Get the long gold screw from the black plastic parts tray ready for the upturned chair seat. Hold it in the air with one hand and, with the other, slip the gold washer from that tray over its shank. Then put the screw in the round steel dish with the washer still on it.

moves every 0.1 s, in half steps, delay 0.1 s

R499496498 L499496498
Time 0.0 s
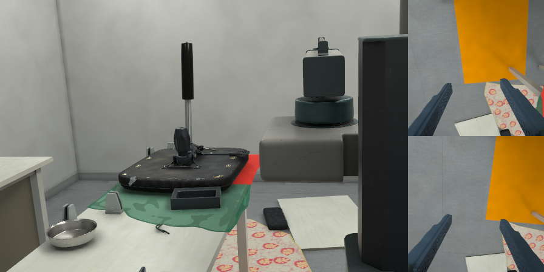C511 R692582677500600500403500523080e685519652 L607582696500600500402500522080e602519671

R488496495502498501500 L490496495500496500500
R472496491505496503495 L476496488500490500494
R450494485507494504500 L457496481500482500500
R430494481510494507496 L438496474500476500496
R416494477513492509500 L425496470500470500500
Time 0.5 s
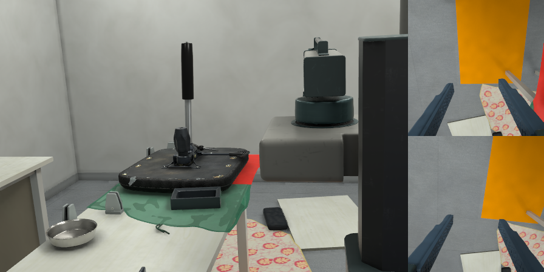C511 R684582675498600504402497520071e681519649 L601582694500600500401500513070e598519669

R403492474514488511496 L415496466500466500495
R398490471515488510500 L410496464500464500500
R396490472517488510496 L410496464500464500495
R396488472517488510500 L410496464500464500500
R398486471515488510495 L410496464501464502496
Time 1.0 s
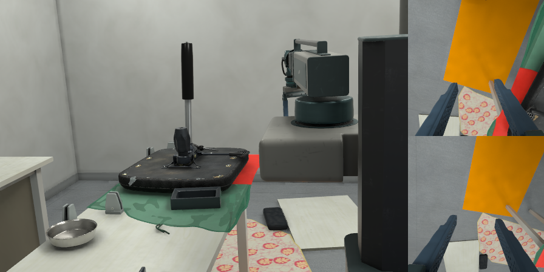C511 R658581669489598517401487509063e664519634 L578582685501600500402500481060e578519661

R400486473515490510500 L410496464501464502500
R398484473517490510496 L410496464500462500495
R396482472519488507500 L410496464500462500500
R398482471517488508496 L413496465500464500495
R398480471517488508500 L410496464501464502500
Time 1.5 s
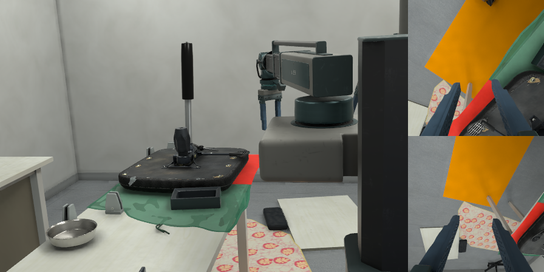C511 R630578663479593530402480496050e645519620 L553582676501600500414501449046e558519652

R398480471517490508496 L410496464501464502496
R400478473519490507500 L412496463500464500500
R400476473519490507496 L415498464500464500495
R400476473519490507500 L412498463498464501500
R400474473519490507496 L412496463499464502495
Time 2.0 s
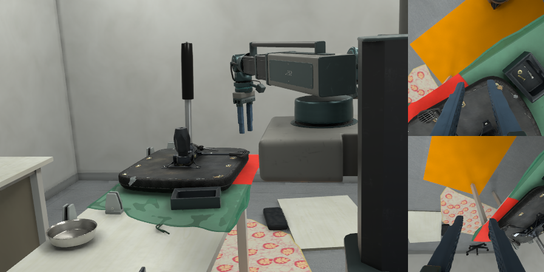C511 R603573656471586543404476483042e627519606 L529582667501600500436501423037e537519644

R402474472519490507500 L413496465501466502500
R402472472519490507496 L415496464500466500496
R400472473519490507500 L413496465500464500500
R402470472520490505496 L415496464501464502495
R402470470520490505500 L414496463501464502500
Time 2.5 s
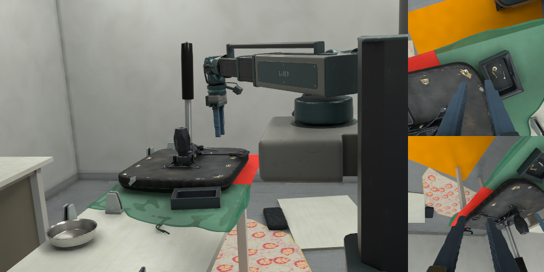C511 R575567650463576554408476470030e610519594 L505582659501600500465500406023e517519636

R404468472518492505497 L415496464500466500497
R407468475518492505500 L417496466500466500500
R414470477518492505500 L426496469501470502500
R432476480514494504500 L443496475499476502500
R449480484511496503500 L456496479498480501500
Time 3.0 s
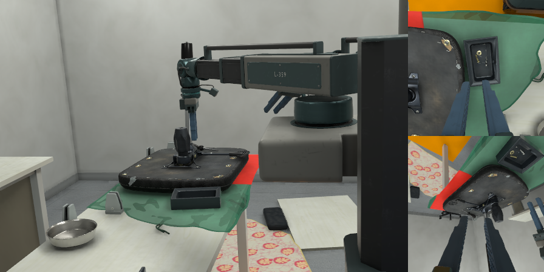C511 R550560645456564563411479460027e593519584 L483582651500600501494501400020e498519629

R470486490 L473496487500488500500
R490492495502498501497 L490496495501496502497
hold
L504496499500500500500
hold
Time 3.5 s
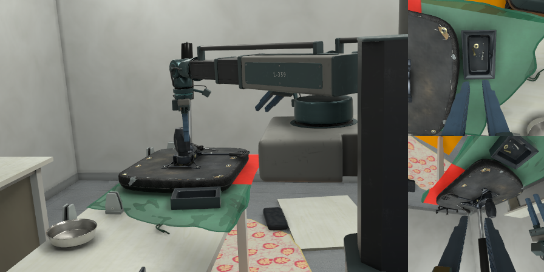C511 R545558643455562564412480457026e588519582 L479582649500600500502500400019e493519628

hold
L501496498
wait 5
R503496495 L503496497
hold
hold
hold
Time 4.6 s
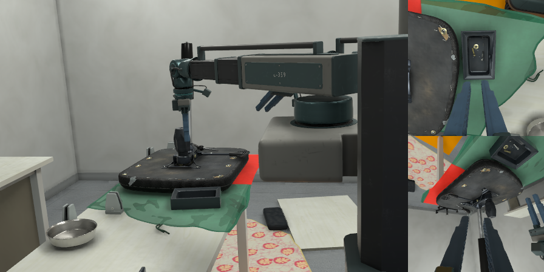C511 R545558643454562564412479457024e588519581 L479582648500600500502500400017e493519628

L508496500500490500500
L517496501500480500500
L521496502500476500500
L520496503500478500500
L511496501500486500500
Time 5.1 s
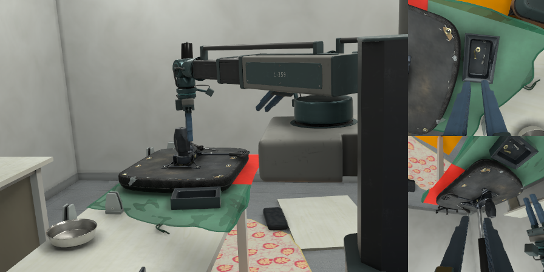C511 R545558643454562564412479457024e588519581 L482582649500600500515500401017e495519628

hold
hold
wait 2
R501500498 L501500498
R501508498e498512501 L501508498e501512498
R501520498e498524501 L501520498e502524499
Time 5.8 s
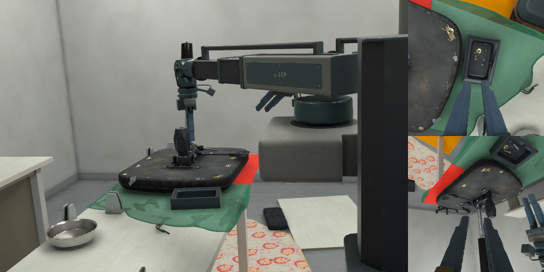C511 R545558643454562564412479457024e588520581 L483582649500600500519500402017e496520628

R502532499e500536500 L501532498e502536499
R502542499e498542501 L502542499e502542499
R501552498e497546503 L502552499e502546499
R501554498e495544504 L501554498e502544499
R501550498e497544503 L501554498e501544498
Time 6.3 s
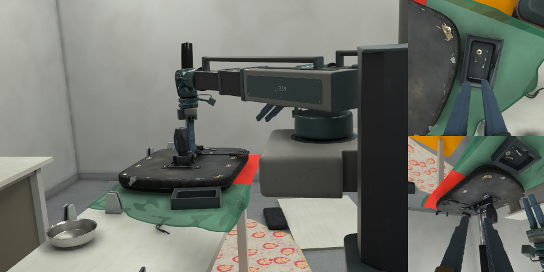C511 R545568643455562564412480457024e588529582 L483592649500600500519500402017e496529628

R501548498e498544501 L501554498e501544498
R503548497e498544501 L501556498e502544499
R501548498e498544501 L501554498e502544499
R502546499e498544501 L501552498e500544500
R502546499e498544501 L502554499e500544500
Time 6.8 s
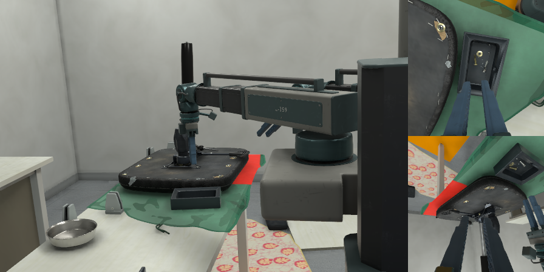C511 R545581643455563563412480458024e587541582 L483604649500600500519500402017e496541628

R501546498e498544501 L502554499e500544500
R501548498e498544501 L501554498e500544500
R501548498e498544501 L501554498e501544498
R502546499e500544500 L501554498e500544500
R501542498e499544498 L502550499e500544500
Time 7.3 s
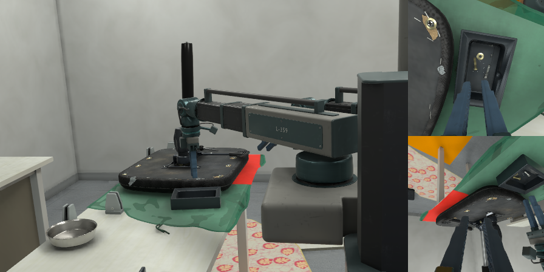C511 R545594643455563563412480458024e587554582 L483617649500600500519500402017e496554628

R501536498e503544495 L502542499e500544500
R501522498e501532496 L501528498e500532500
R502506499 L501508498
hold
hold
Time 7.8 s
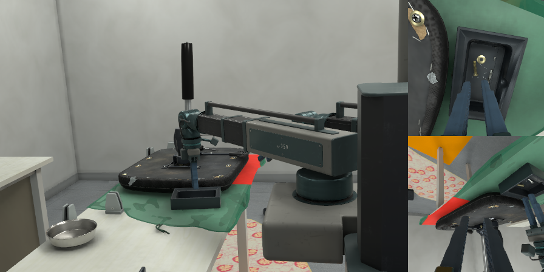C511 R545602643454561564412479457024e588563581 L483626649500600500519500402017e496563628

hold
R501498498
R501506498e499510498 L499506498e500510500
R501522498e499526498 L499522498e500526500
R501538498e498538501 L502538499e502538499
R501546498e498544501 L502546499e502544499
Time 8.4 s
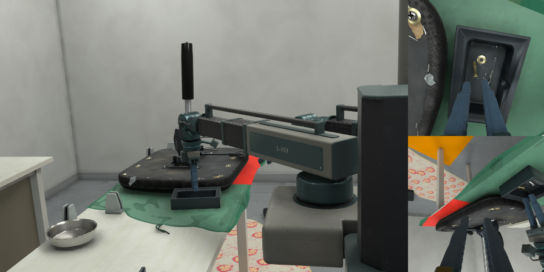C511 R545605643455562564412480457024e588565582 L483629649500600500519500402017e496565628

R501544498e498546501 L502544499e502546499
R502532499e499538498 L501534498e501538498
R502514499e499520498 L501516498e501520498
hold
hold
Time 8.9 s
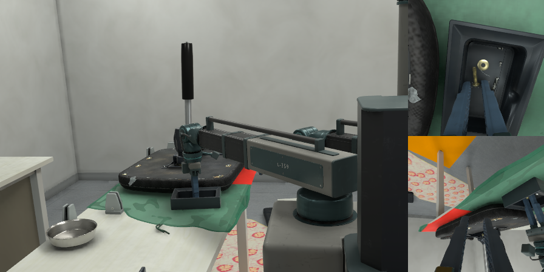C511 R545614643454561564412479457024e588575581 L483638649500600500519500402017e496575628

R501496498
hold
L500496500
L498496501501498502483
hold
L501496498500500500500
hold
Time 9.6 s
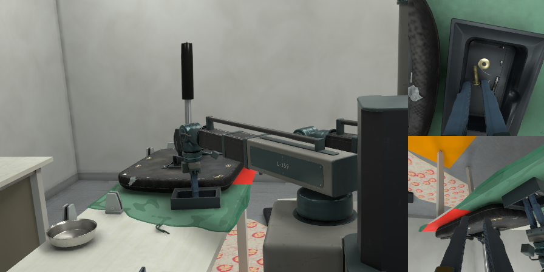C511 R545614643454562564412479457024e588575581 L482638650500600500520500402017e496575628

hold
hold
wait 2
R501494498 L500494500
R501482498e498486499 L500482500e500486500
R502466499e498468501 L501464498e499468498
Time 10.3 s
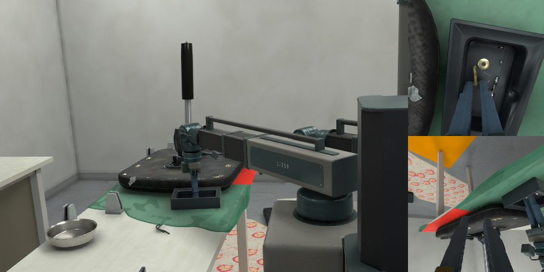C511 R545614643454562564412479457024e588575581 L482638649500600500520500402011e496575628

R502450499e499458498 L501450498e499458498
R501444498e499454498 L501444498e499454498
R501448498e499454498 L502448499e500454500
R501458498e498460501 L502456499e500460500
R502476499e498478501 L502474499e500478500
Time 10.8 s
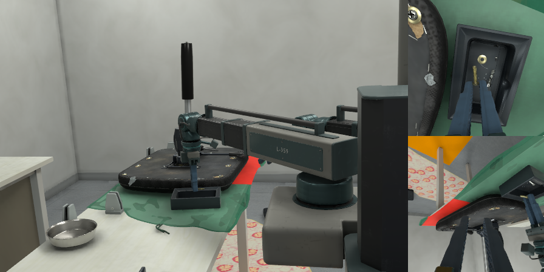C511 R545603643454561565412479457024e588564581 L482627649500600500520500402011e496564628

hold
hold
hold
R501496498 L501496498
hold
R493500498 L500496494504500499500
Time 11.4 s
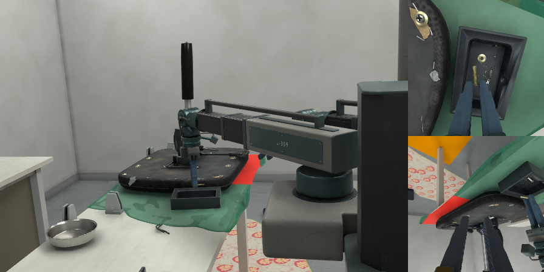C511 R545600643454562564412479457024e588561581 L482624650500600500520500402011e496561629

R481506499495502497500 L499496488510498497500
R467514501492502494500 L498494480517496495500
R457518502490502493500 L498492471522496491500
R447522503485502492500 L498486465528494490500
R438526503483502490500 L498482463532494489500
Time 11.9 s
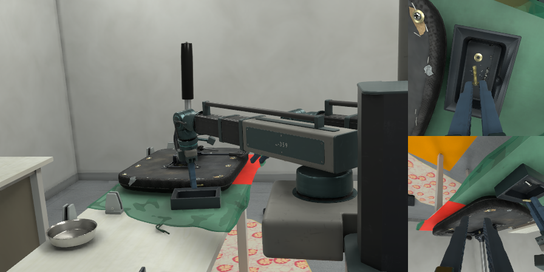C511 R537604644458568561411480460024e580562584 L482624645505599514523512403011e494562619

R437526504485502490500 L498478463532494489500
R437526504485500490500 L497474461532494487500
R437526504482500489500 L496468459532494487500
R435526504482502489500 L497464461531494485500
R435528504479502485500 L497464461529494485500
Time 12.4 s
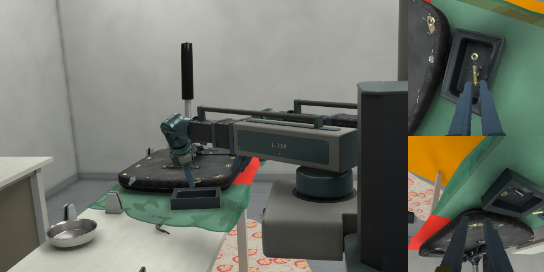C511 R520612646466580550408483464024e560561594 L480618635515590542531536412011e490561594

R437532504474502483500 L495464462525494486500
R443532504472502481500 L496466466521494488500
R447528503472502481500 L497470470518494489500
R451524502471502479500 L499472469516494489500
R453520503471502479500 L499472469514494490500
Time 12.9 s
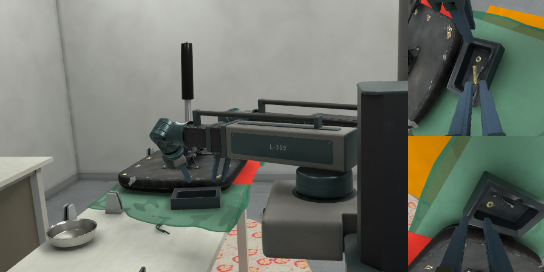C511 R503620647481594529405490469024e535561609 L479610626522577560541548423011e486561575

R455514503474502481500 L498474471514494492500
R457508502476502482500 L499474475512496492500
R467504501481502485500 L500478479510496493500
R475500501486502489500 L500482485507498494500
R487498500492500494500 L502488491503498497500
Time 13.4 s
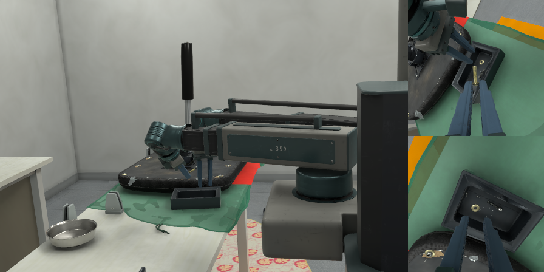C511 R492624649497600508404499473024e513561624 L478604619525568569549553430011e485561564

hold
L501496498500500500500
hold
hold
hold
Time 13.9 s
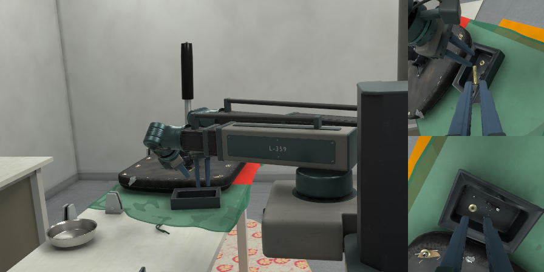C511 R491624649499600506404500472024e510561627 L478604619526567570550553431011e484561563

R508496506500510500500
R513496509500518500500
R510496507500514500500
hold
hold
hold
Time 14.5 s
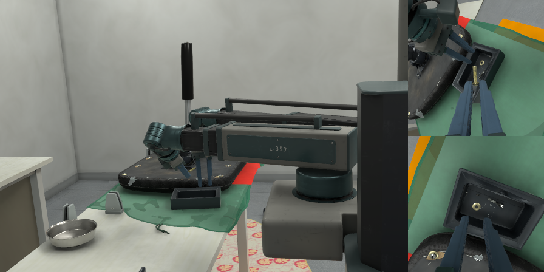C511 R493624650499600506402500481024e511561628 L478604619526567570550553431011e484561563

hold
R501498498
R501506498e500510500 L502506499e498510501
R501522498e500526500 L502522499e498526501
R501540498e499538502 L502538499e499538502
R500548500e499544502 L501546498e499544502
R502546499e499546502 L501546498e499546502
R502540499e500544500 L501538498e498544499
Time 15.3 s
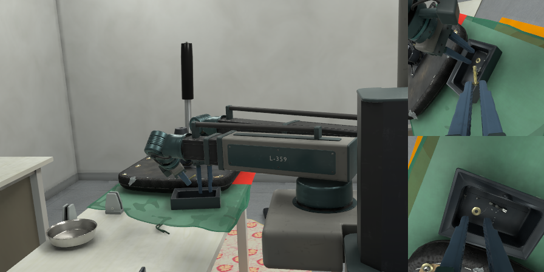C511 R493632650499600505402500481024e511569628 L478611619526567569550553431011e484569563

R502522499e500526500 L502520499e498526499
hold
R501494498
hold
hold
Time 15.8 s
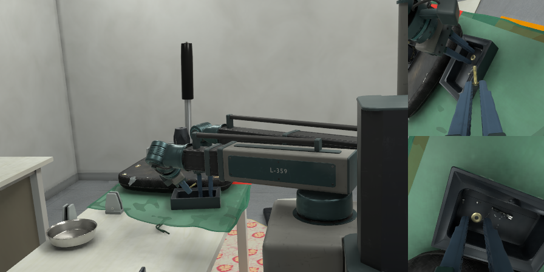C511 R493638650499600506402500481024e511575628 L478617619526567570550553431011e484575563

hold
R502498499 L499498498
R502500499
L502500499
hold
hold
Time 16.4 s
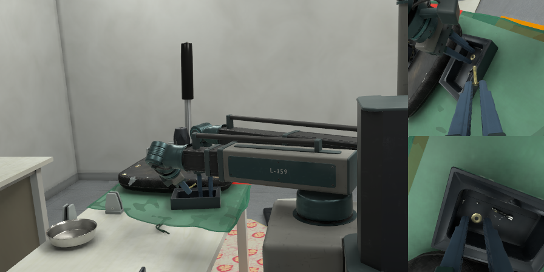C511 R493638650499600506402500481024e511575628 L478618619526567570550553431011e484575563

hold
hold
hold
hold
hold
R499498498
hold
hold
R502498499
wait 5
L501498498
hold
R502498499
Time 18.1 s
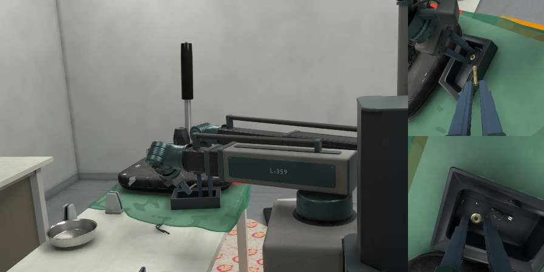C511 R493638650499600505402500481024e511575628 L478618619526567570550553431011e484575563

hold
hold
R502498499500500500476
hold
hold
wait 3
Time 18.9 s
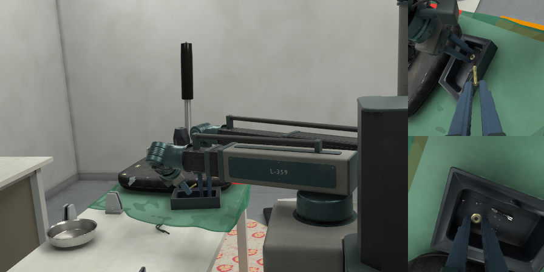C511 R493638650499600505402500481017e511576628 L478618619526567570550553431011e484576563

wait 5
R502496499 L500496500
R502486499e500490500 L500486500e498490501
R502470499e500472500 L502468499e498472501
R502452499e500460500 L502452499e499460498
R501442498e500454500 L501444498e497454497
R501442498e500454500 L501442498e497454497
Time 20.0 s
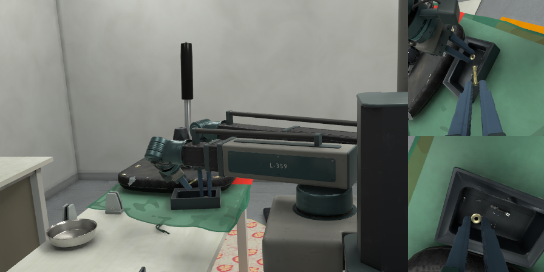C511 R493633650499600505402500481017e511571628 L478613619526567570550553431011e484571563

R499448498e500456500 L501450498e500456500
R500462500e499466502 L502464499e499466502
R502480499
hold
hold
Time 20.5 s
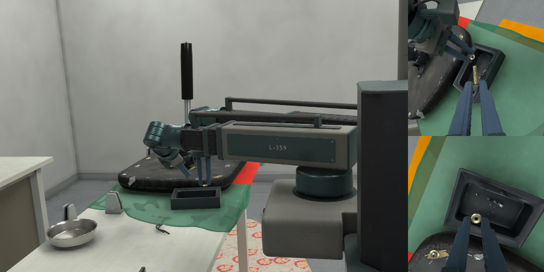C511 R493624650499600505402500481017e511561628 L478603619526567570550553431011e484561563

hold
R498496492497496503500 L500496494499498498500
R493496483492492507500 L497496488496498495500
R490494474486488510500 L493498483495496491500
R486492467483484513500 L490500480493494490500
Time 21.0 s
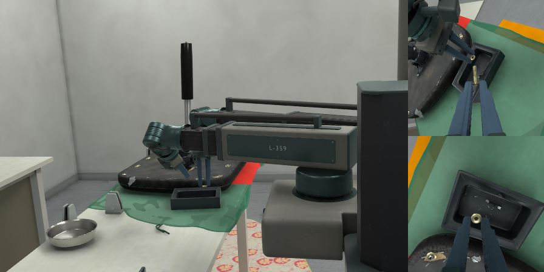C511 R492624649497600503402498478017e512561628 L478603618526567570551551431011e483561562

R484490461480482516500 L489500476492492488500
R482488459480480518500 L488500474492492488500
R481484458481478520500 L488500472492492488500
R481480456479478521500 L488500472492492486500
R481476456480480523500 L488500474492492486500
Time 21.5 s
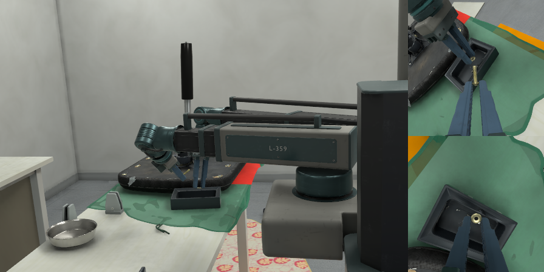C511 R487622639483597484409478464017e515561630 L474604612529569567561540432011e479561559

R481474458480480525500 L488500474492492486500
R483470455482480524500 L488500472492492486500
R481466456482480524500 L488498472490492486500
R481464456482482524500 L488498472490492488500
R481462458483482526500 L488500474490492488500
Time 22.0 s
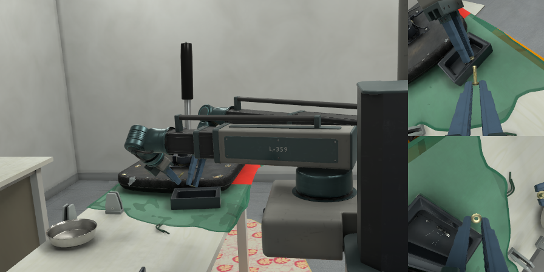C511 R482616627468587464425453454017e519561631 L470605605533570563571526434011e473561556

R483458455483482528500 L489500476490492486500
R481454456483482528500 L491498478490492486500
R481454458486484529500 L494498481490492488500
R481452458486486529500 L497498484490492488500
R484452459487488527500 L499498488490492488500
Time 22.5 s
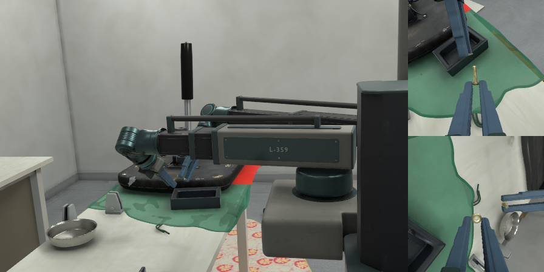C511 R476606616455571446447430451017e521561630 L467606599537571560578511438011e468561553

R485454463488488524500 L499496490493494490500
R490462472491490519500 L500496494494496493500
R492472479494494514500 L501496496496496495500
R497482488496498509500 L501496498
hold
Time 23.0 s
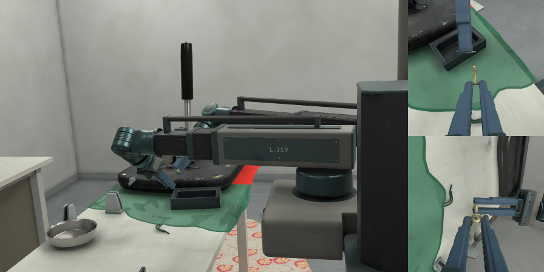C511 R472597608448556436467417454017e521561629 L467606597540572557582501442011e466561553

hold
hold
hold
R500504494503500497500
R499512488507500494500
R498512486507500494500
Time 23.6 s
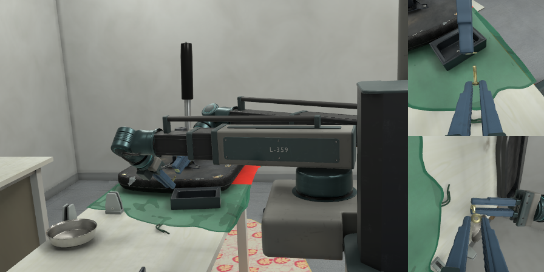C511 R471597607448557436468418453017e521561628 L467606597540572557582500442011e466561553

R499508488505500496500
R500504492504500499500
hold
R501498498502500499500
hold
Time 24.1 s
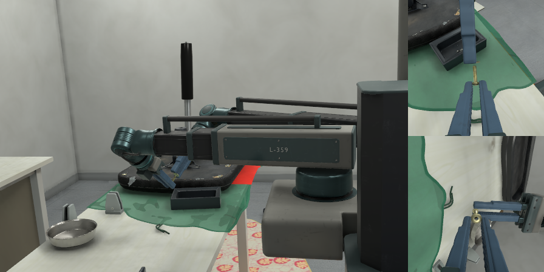C511 R471599605450560438465420450017e520561624 L467606597540572557582500442011e466561553

hold
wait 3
R501496502
hold
R502496499
hold
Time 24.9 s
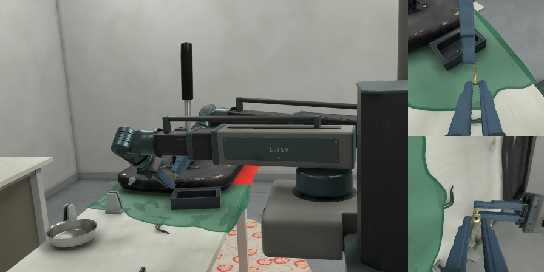C511 R471599605450561438465421450017e519561625 L467606597540572557582500442011e466561553

hold
R501496496
R498498494
hold
R501500496501500498500
hold
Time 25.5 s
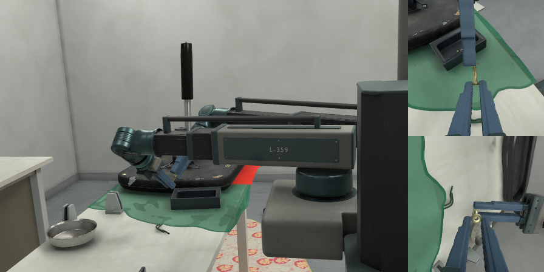C511 R470600604450561439465421450017e519561624 L467606597540572557582500442011e466561553

hold
hold
R499496498
hold
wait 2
R502498499
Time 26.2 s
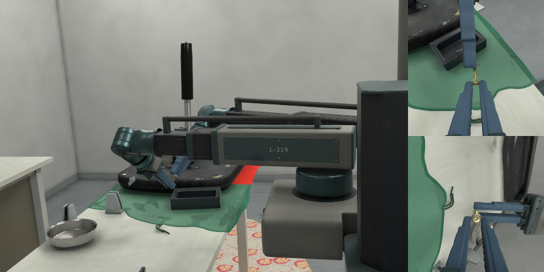C511 R470600604451562439464421450017e519561623 L467606597540572557582500442011e466561553

hold
hold
R501496498
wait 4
R502496499
hold
hold
R500498500
R499498498502500499500
hold
R501498498
hold
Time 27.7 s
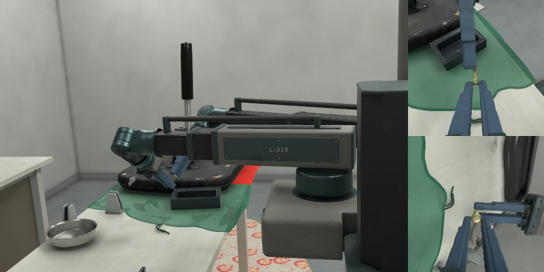C511 R470600604451562439464422449017e518561623 L467606597540572557582500442011e466561553

R501496498
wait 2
R499498498
R499500496502500499500
R498504492504500499500
R495506489505500496500
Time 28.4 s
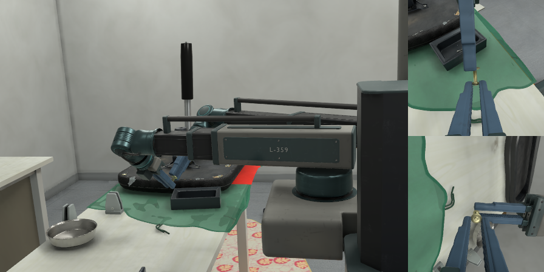C511 R469601603451563440464423448017e518561622 L467606597540572557582500442011e466561553

R495506489505500496500
R495504491505500496500
R498502492
R498500494502500499511
hold
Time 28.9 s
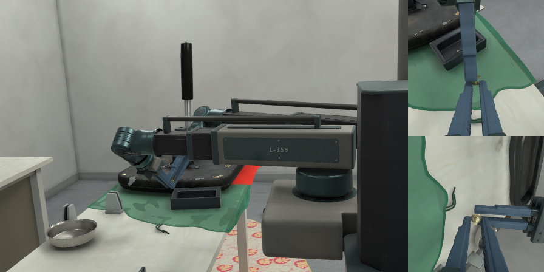C511 R468603601453567442462425445017e515561619 L467606597540572557582500442011e466561553

hold
hold
hold
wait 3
R509488508495500504500
R516476520490500507500 L499496498
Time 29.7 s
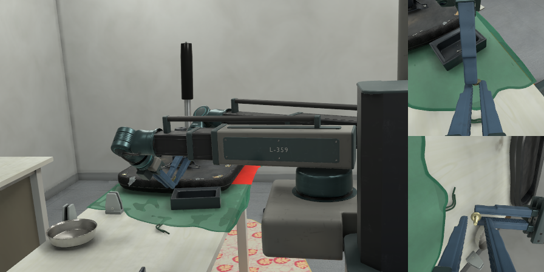C511 R468603601453566442462425445028e515561619 L467606597540572557582500442011e466561553

R524466531486500510500 L486500494496496499500
R525464530484500511500 L468502489493490496500
R518474520490500507500 L441506484488484495500
R506486507 L421510479484480496500
L411512474484476494500
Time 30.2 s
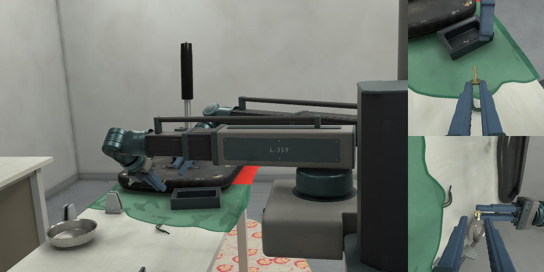C511 R473597607448557436468418454028e522561628 L457608594537574556586494450011e460561552

L409514472482474495500
L409518474483474499500
L410520476482472503500
L411522474481470506500
L409522474481470506500
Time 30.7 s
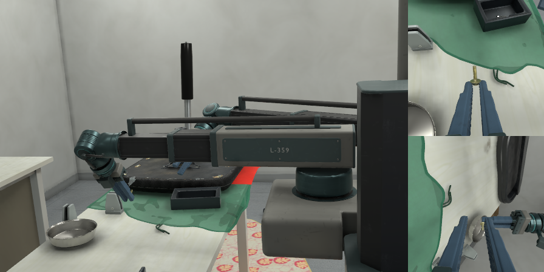C511 R473596607448557436468418454028e522561628 L433613588525583550596487474011e443561550

L409518474481470508500
L407518473482468509500
L407514473484468511500
L409512474486468510500
L414508477488470510500
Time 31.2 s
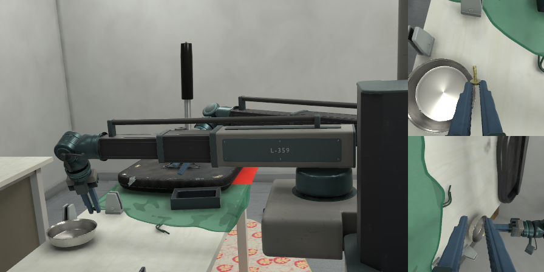C511 R473597607448557436468418454028e522561628 L407618582506591541600492504011e430561550

L425504480490472509500
L441502484492478509500
L459500487496484507500
L479498492497492505500
hold
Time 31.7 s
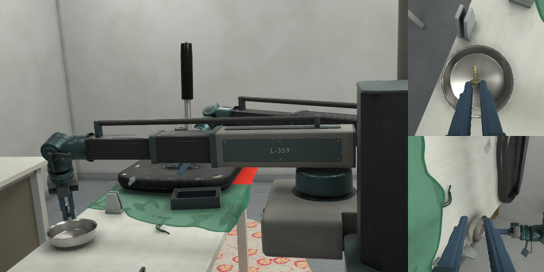C511 R472597607448557436468418454028e522561628 L391620577492594533597500525011e421561551

hold
hold
R502500499e499506502 L502500499e498506499
R502514499e499520502 L502514499e498520499
R502530499e498534501 L502530499e496534501
R501544498e498542499 L500544500e495542504
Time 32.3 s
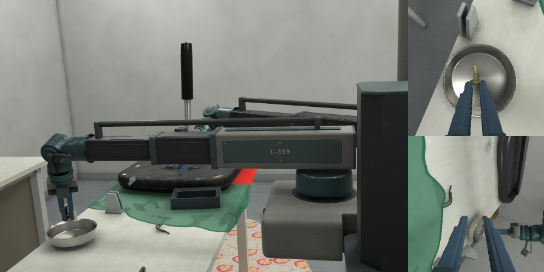C511 R473598607448556436468418454028e522562628 L391622577491594533597500525011e421562551

R501548498e495544497 L500548500e495544506
R502546499e496546499 L502546499e497546503
R502538499e499544502 L502538499e499544496
R502522499e499530504 L502524499e499530496
hold
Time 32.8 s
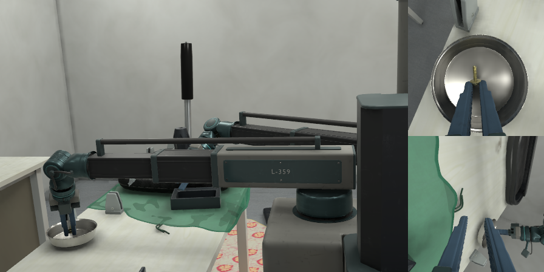C511 R473610607448557436467418453028e522574628 L391634578491594533597500525011e421574551

R502496499
L500496500
hold
hold
hold
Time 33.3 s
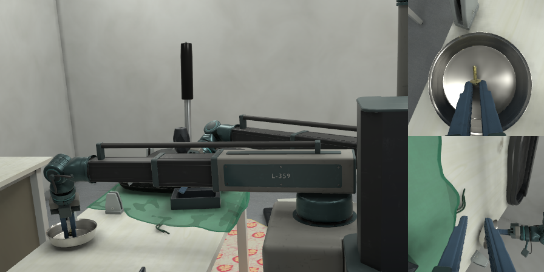C511 R473612607448557436468418454028e522576628 L390635578491594533597500525011e421576551

L502494499500500500518
hold
hold
hold
hold
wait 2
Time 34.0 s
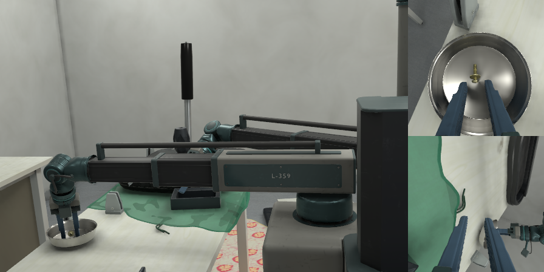C511 R473612607448557436468418454028e522576628 L391635578491594533597500525029e421576551

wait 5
R501494498
R501486498e498490501 L502484499e498490501
R502470499e498474501 L502470499e498474501
R502454499e499462502 L502452499e499462498
R502442499e499456504 L502442499e498456494
R502438499e501454504 L499436498e500454492
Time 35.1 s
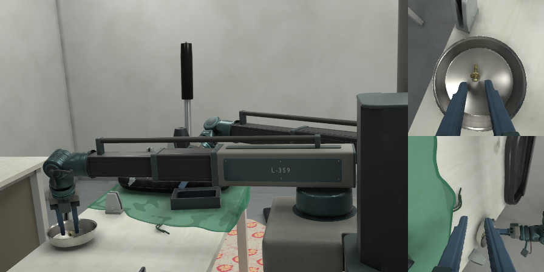C511 R473607607448556436468417454028e522571628 L391631578491594533597500525029e421571551

R502440499e499456504 L499438498e500456494
R502444499e499456502 L502438499e499456498
R502446499e498456501 L502440499e499456498
R502450499e498456499 L502444499e499456502
R501464498e495460497 L502458499e496460507
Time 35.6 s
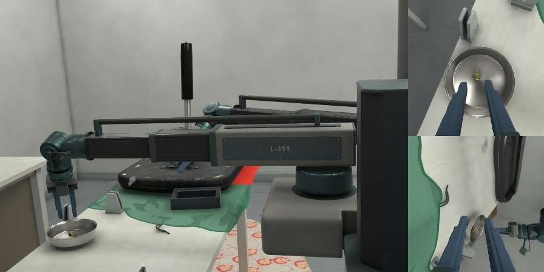C511 R473593607447555435469417455028e523558628 L390617578491593535597500525029e421558551

R501482498
hold
hold
hold
hold
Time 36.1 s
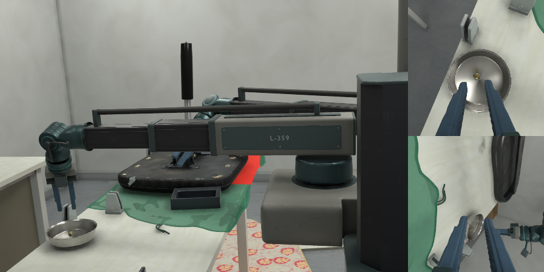C511 R473589607448557436468418454028e522553628 L390613578492594533597500525029e421553551

hold
hold
hold
hold
hold
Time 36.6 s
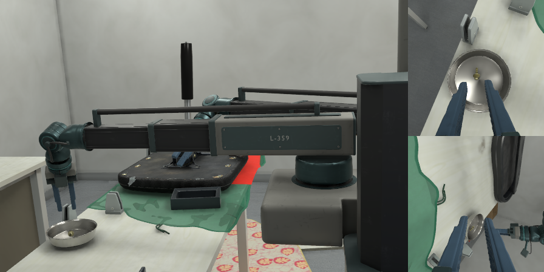C511 R473589607448556436468418454028e522553628 L391613578491594533597500525029e421553551

hold
hold
hold
hold
hold
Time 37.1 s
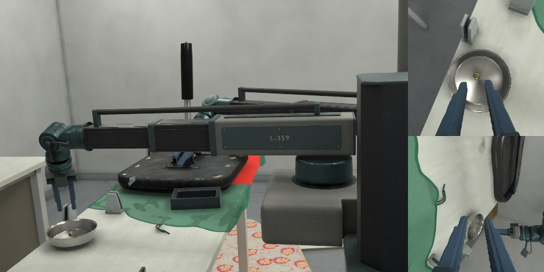C511 R473589607448556436468418454028e522553628 L391613578491594533597500525029e421553551

done
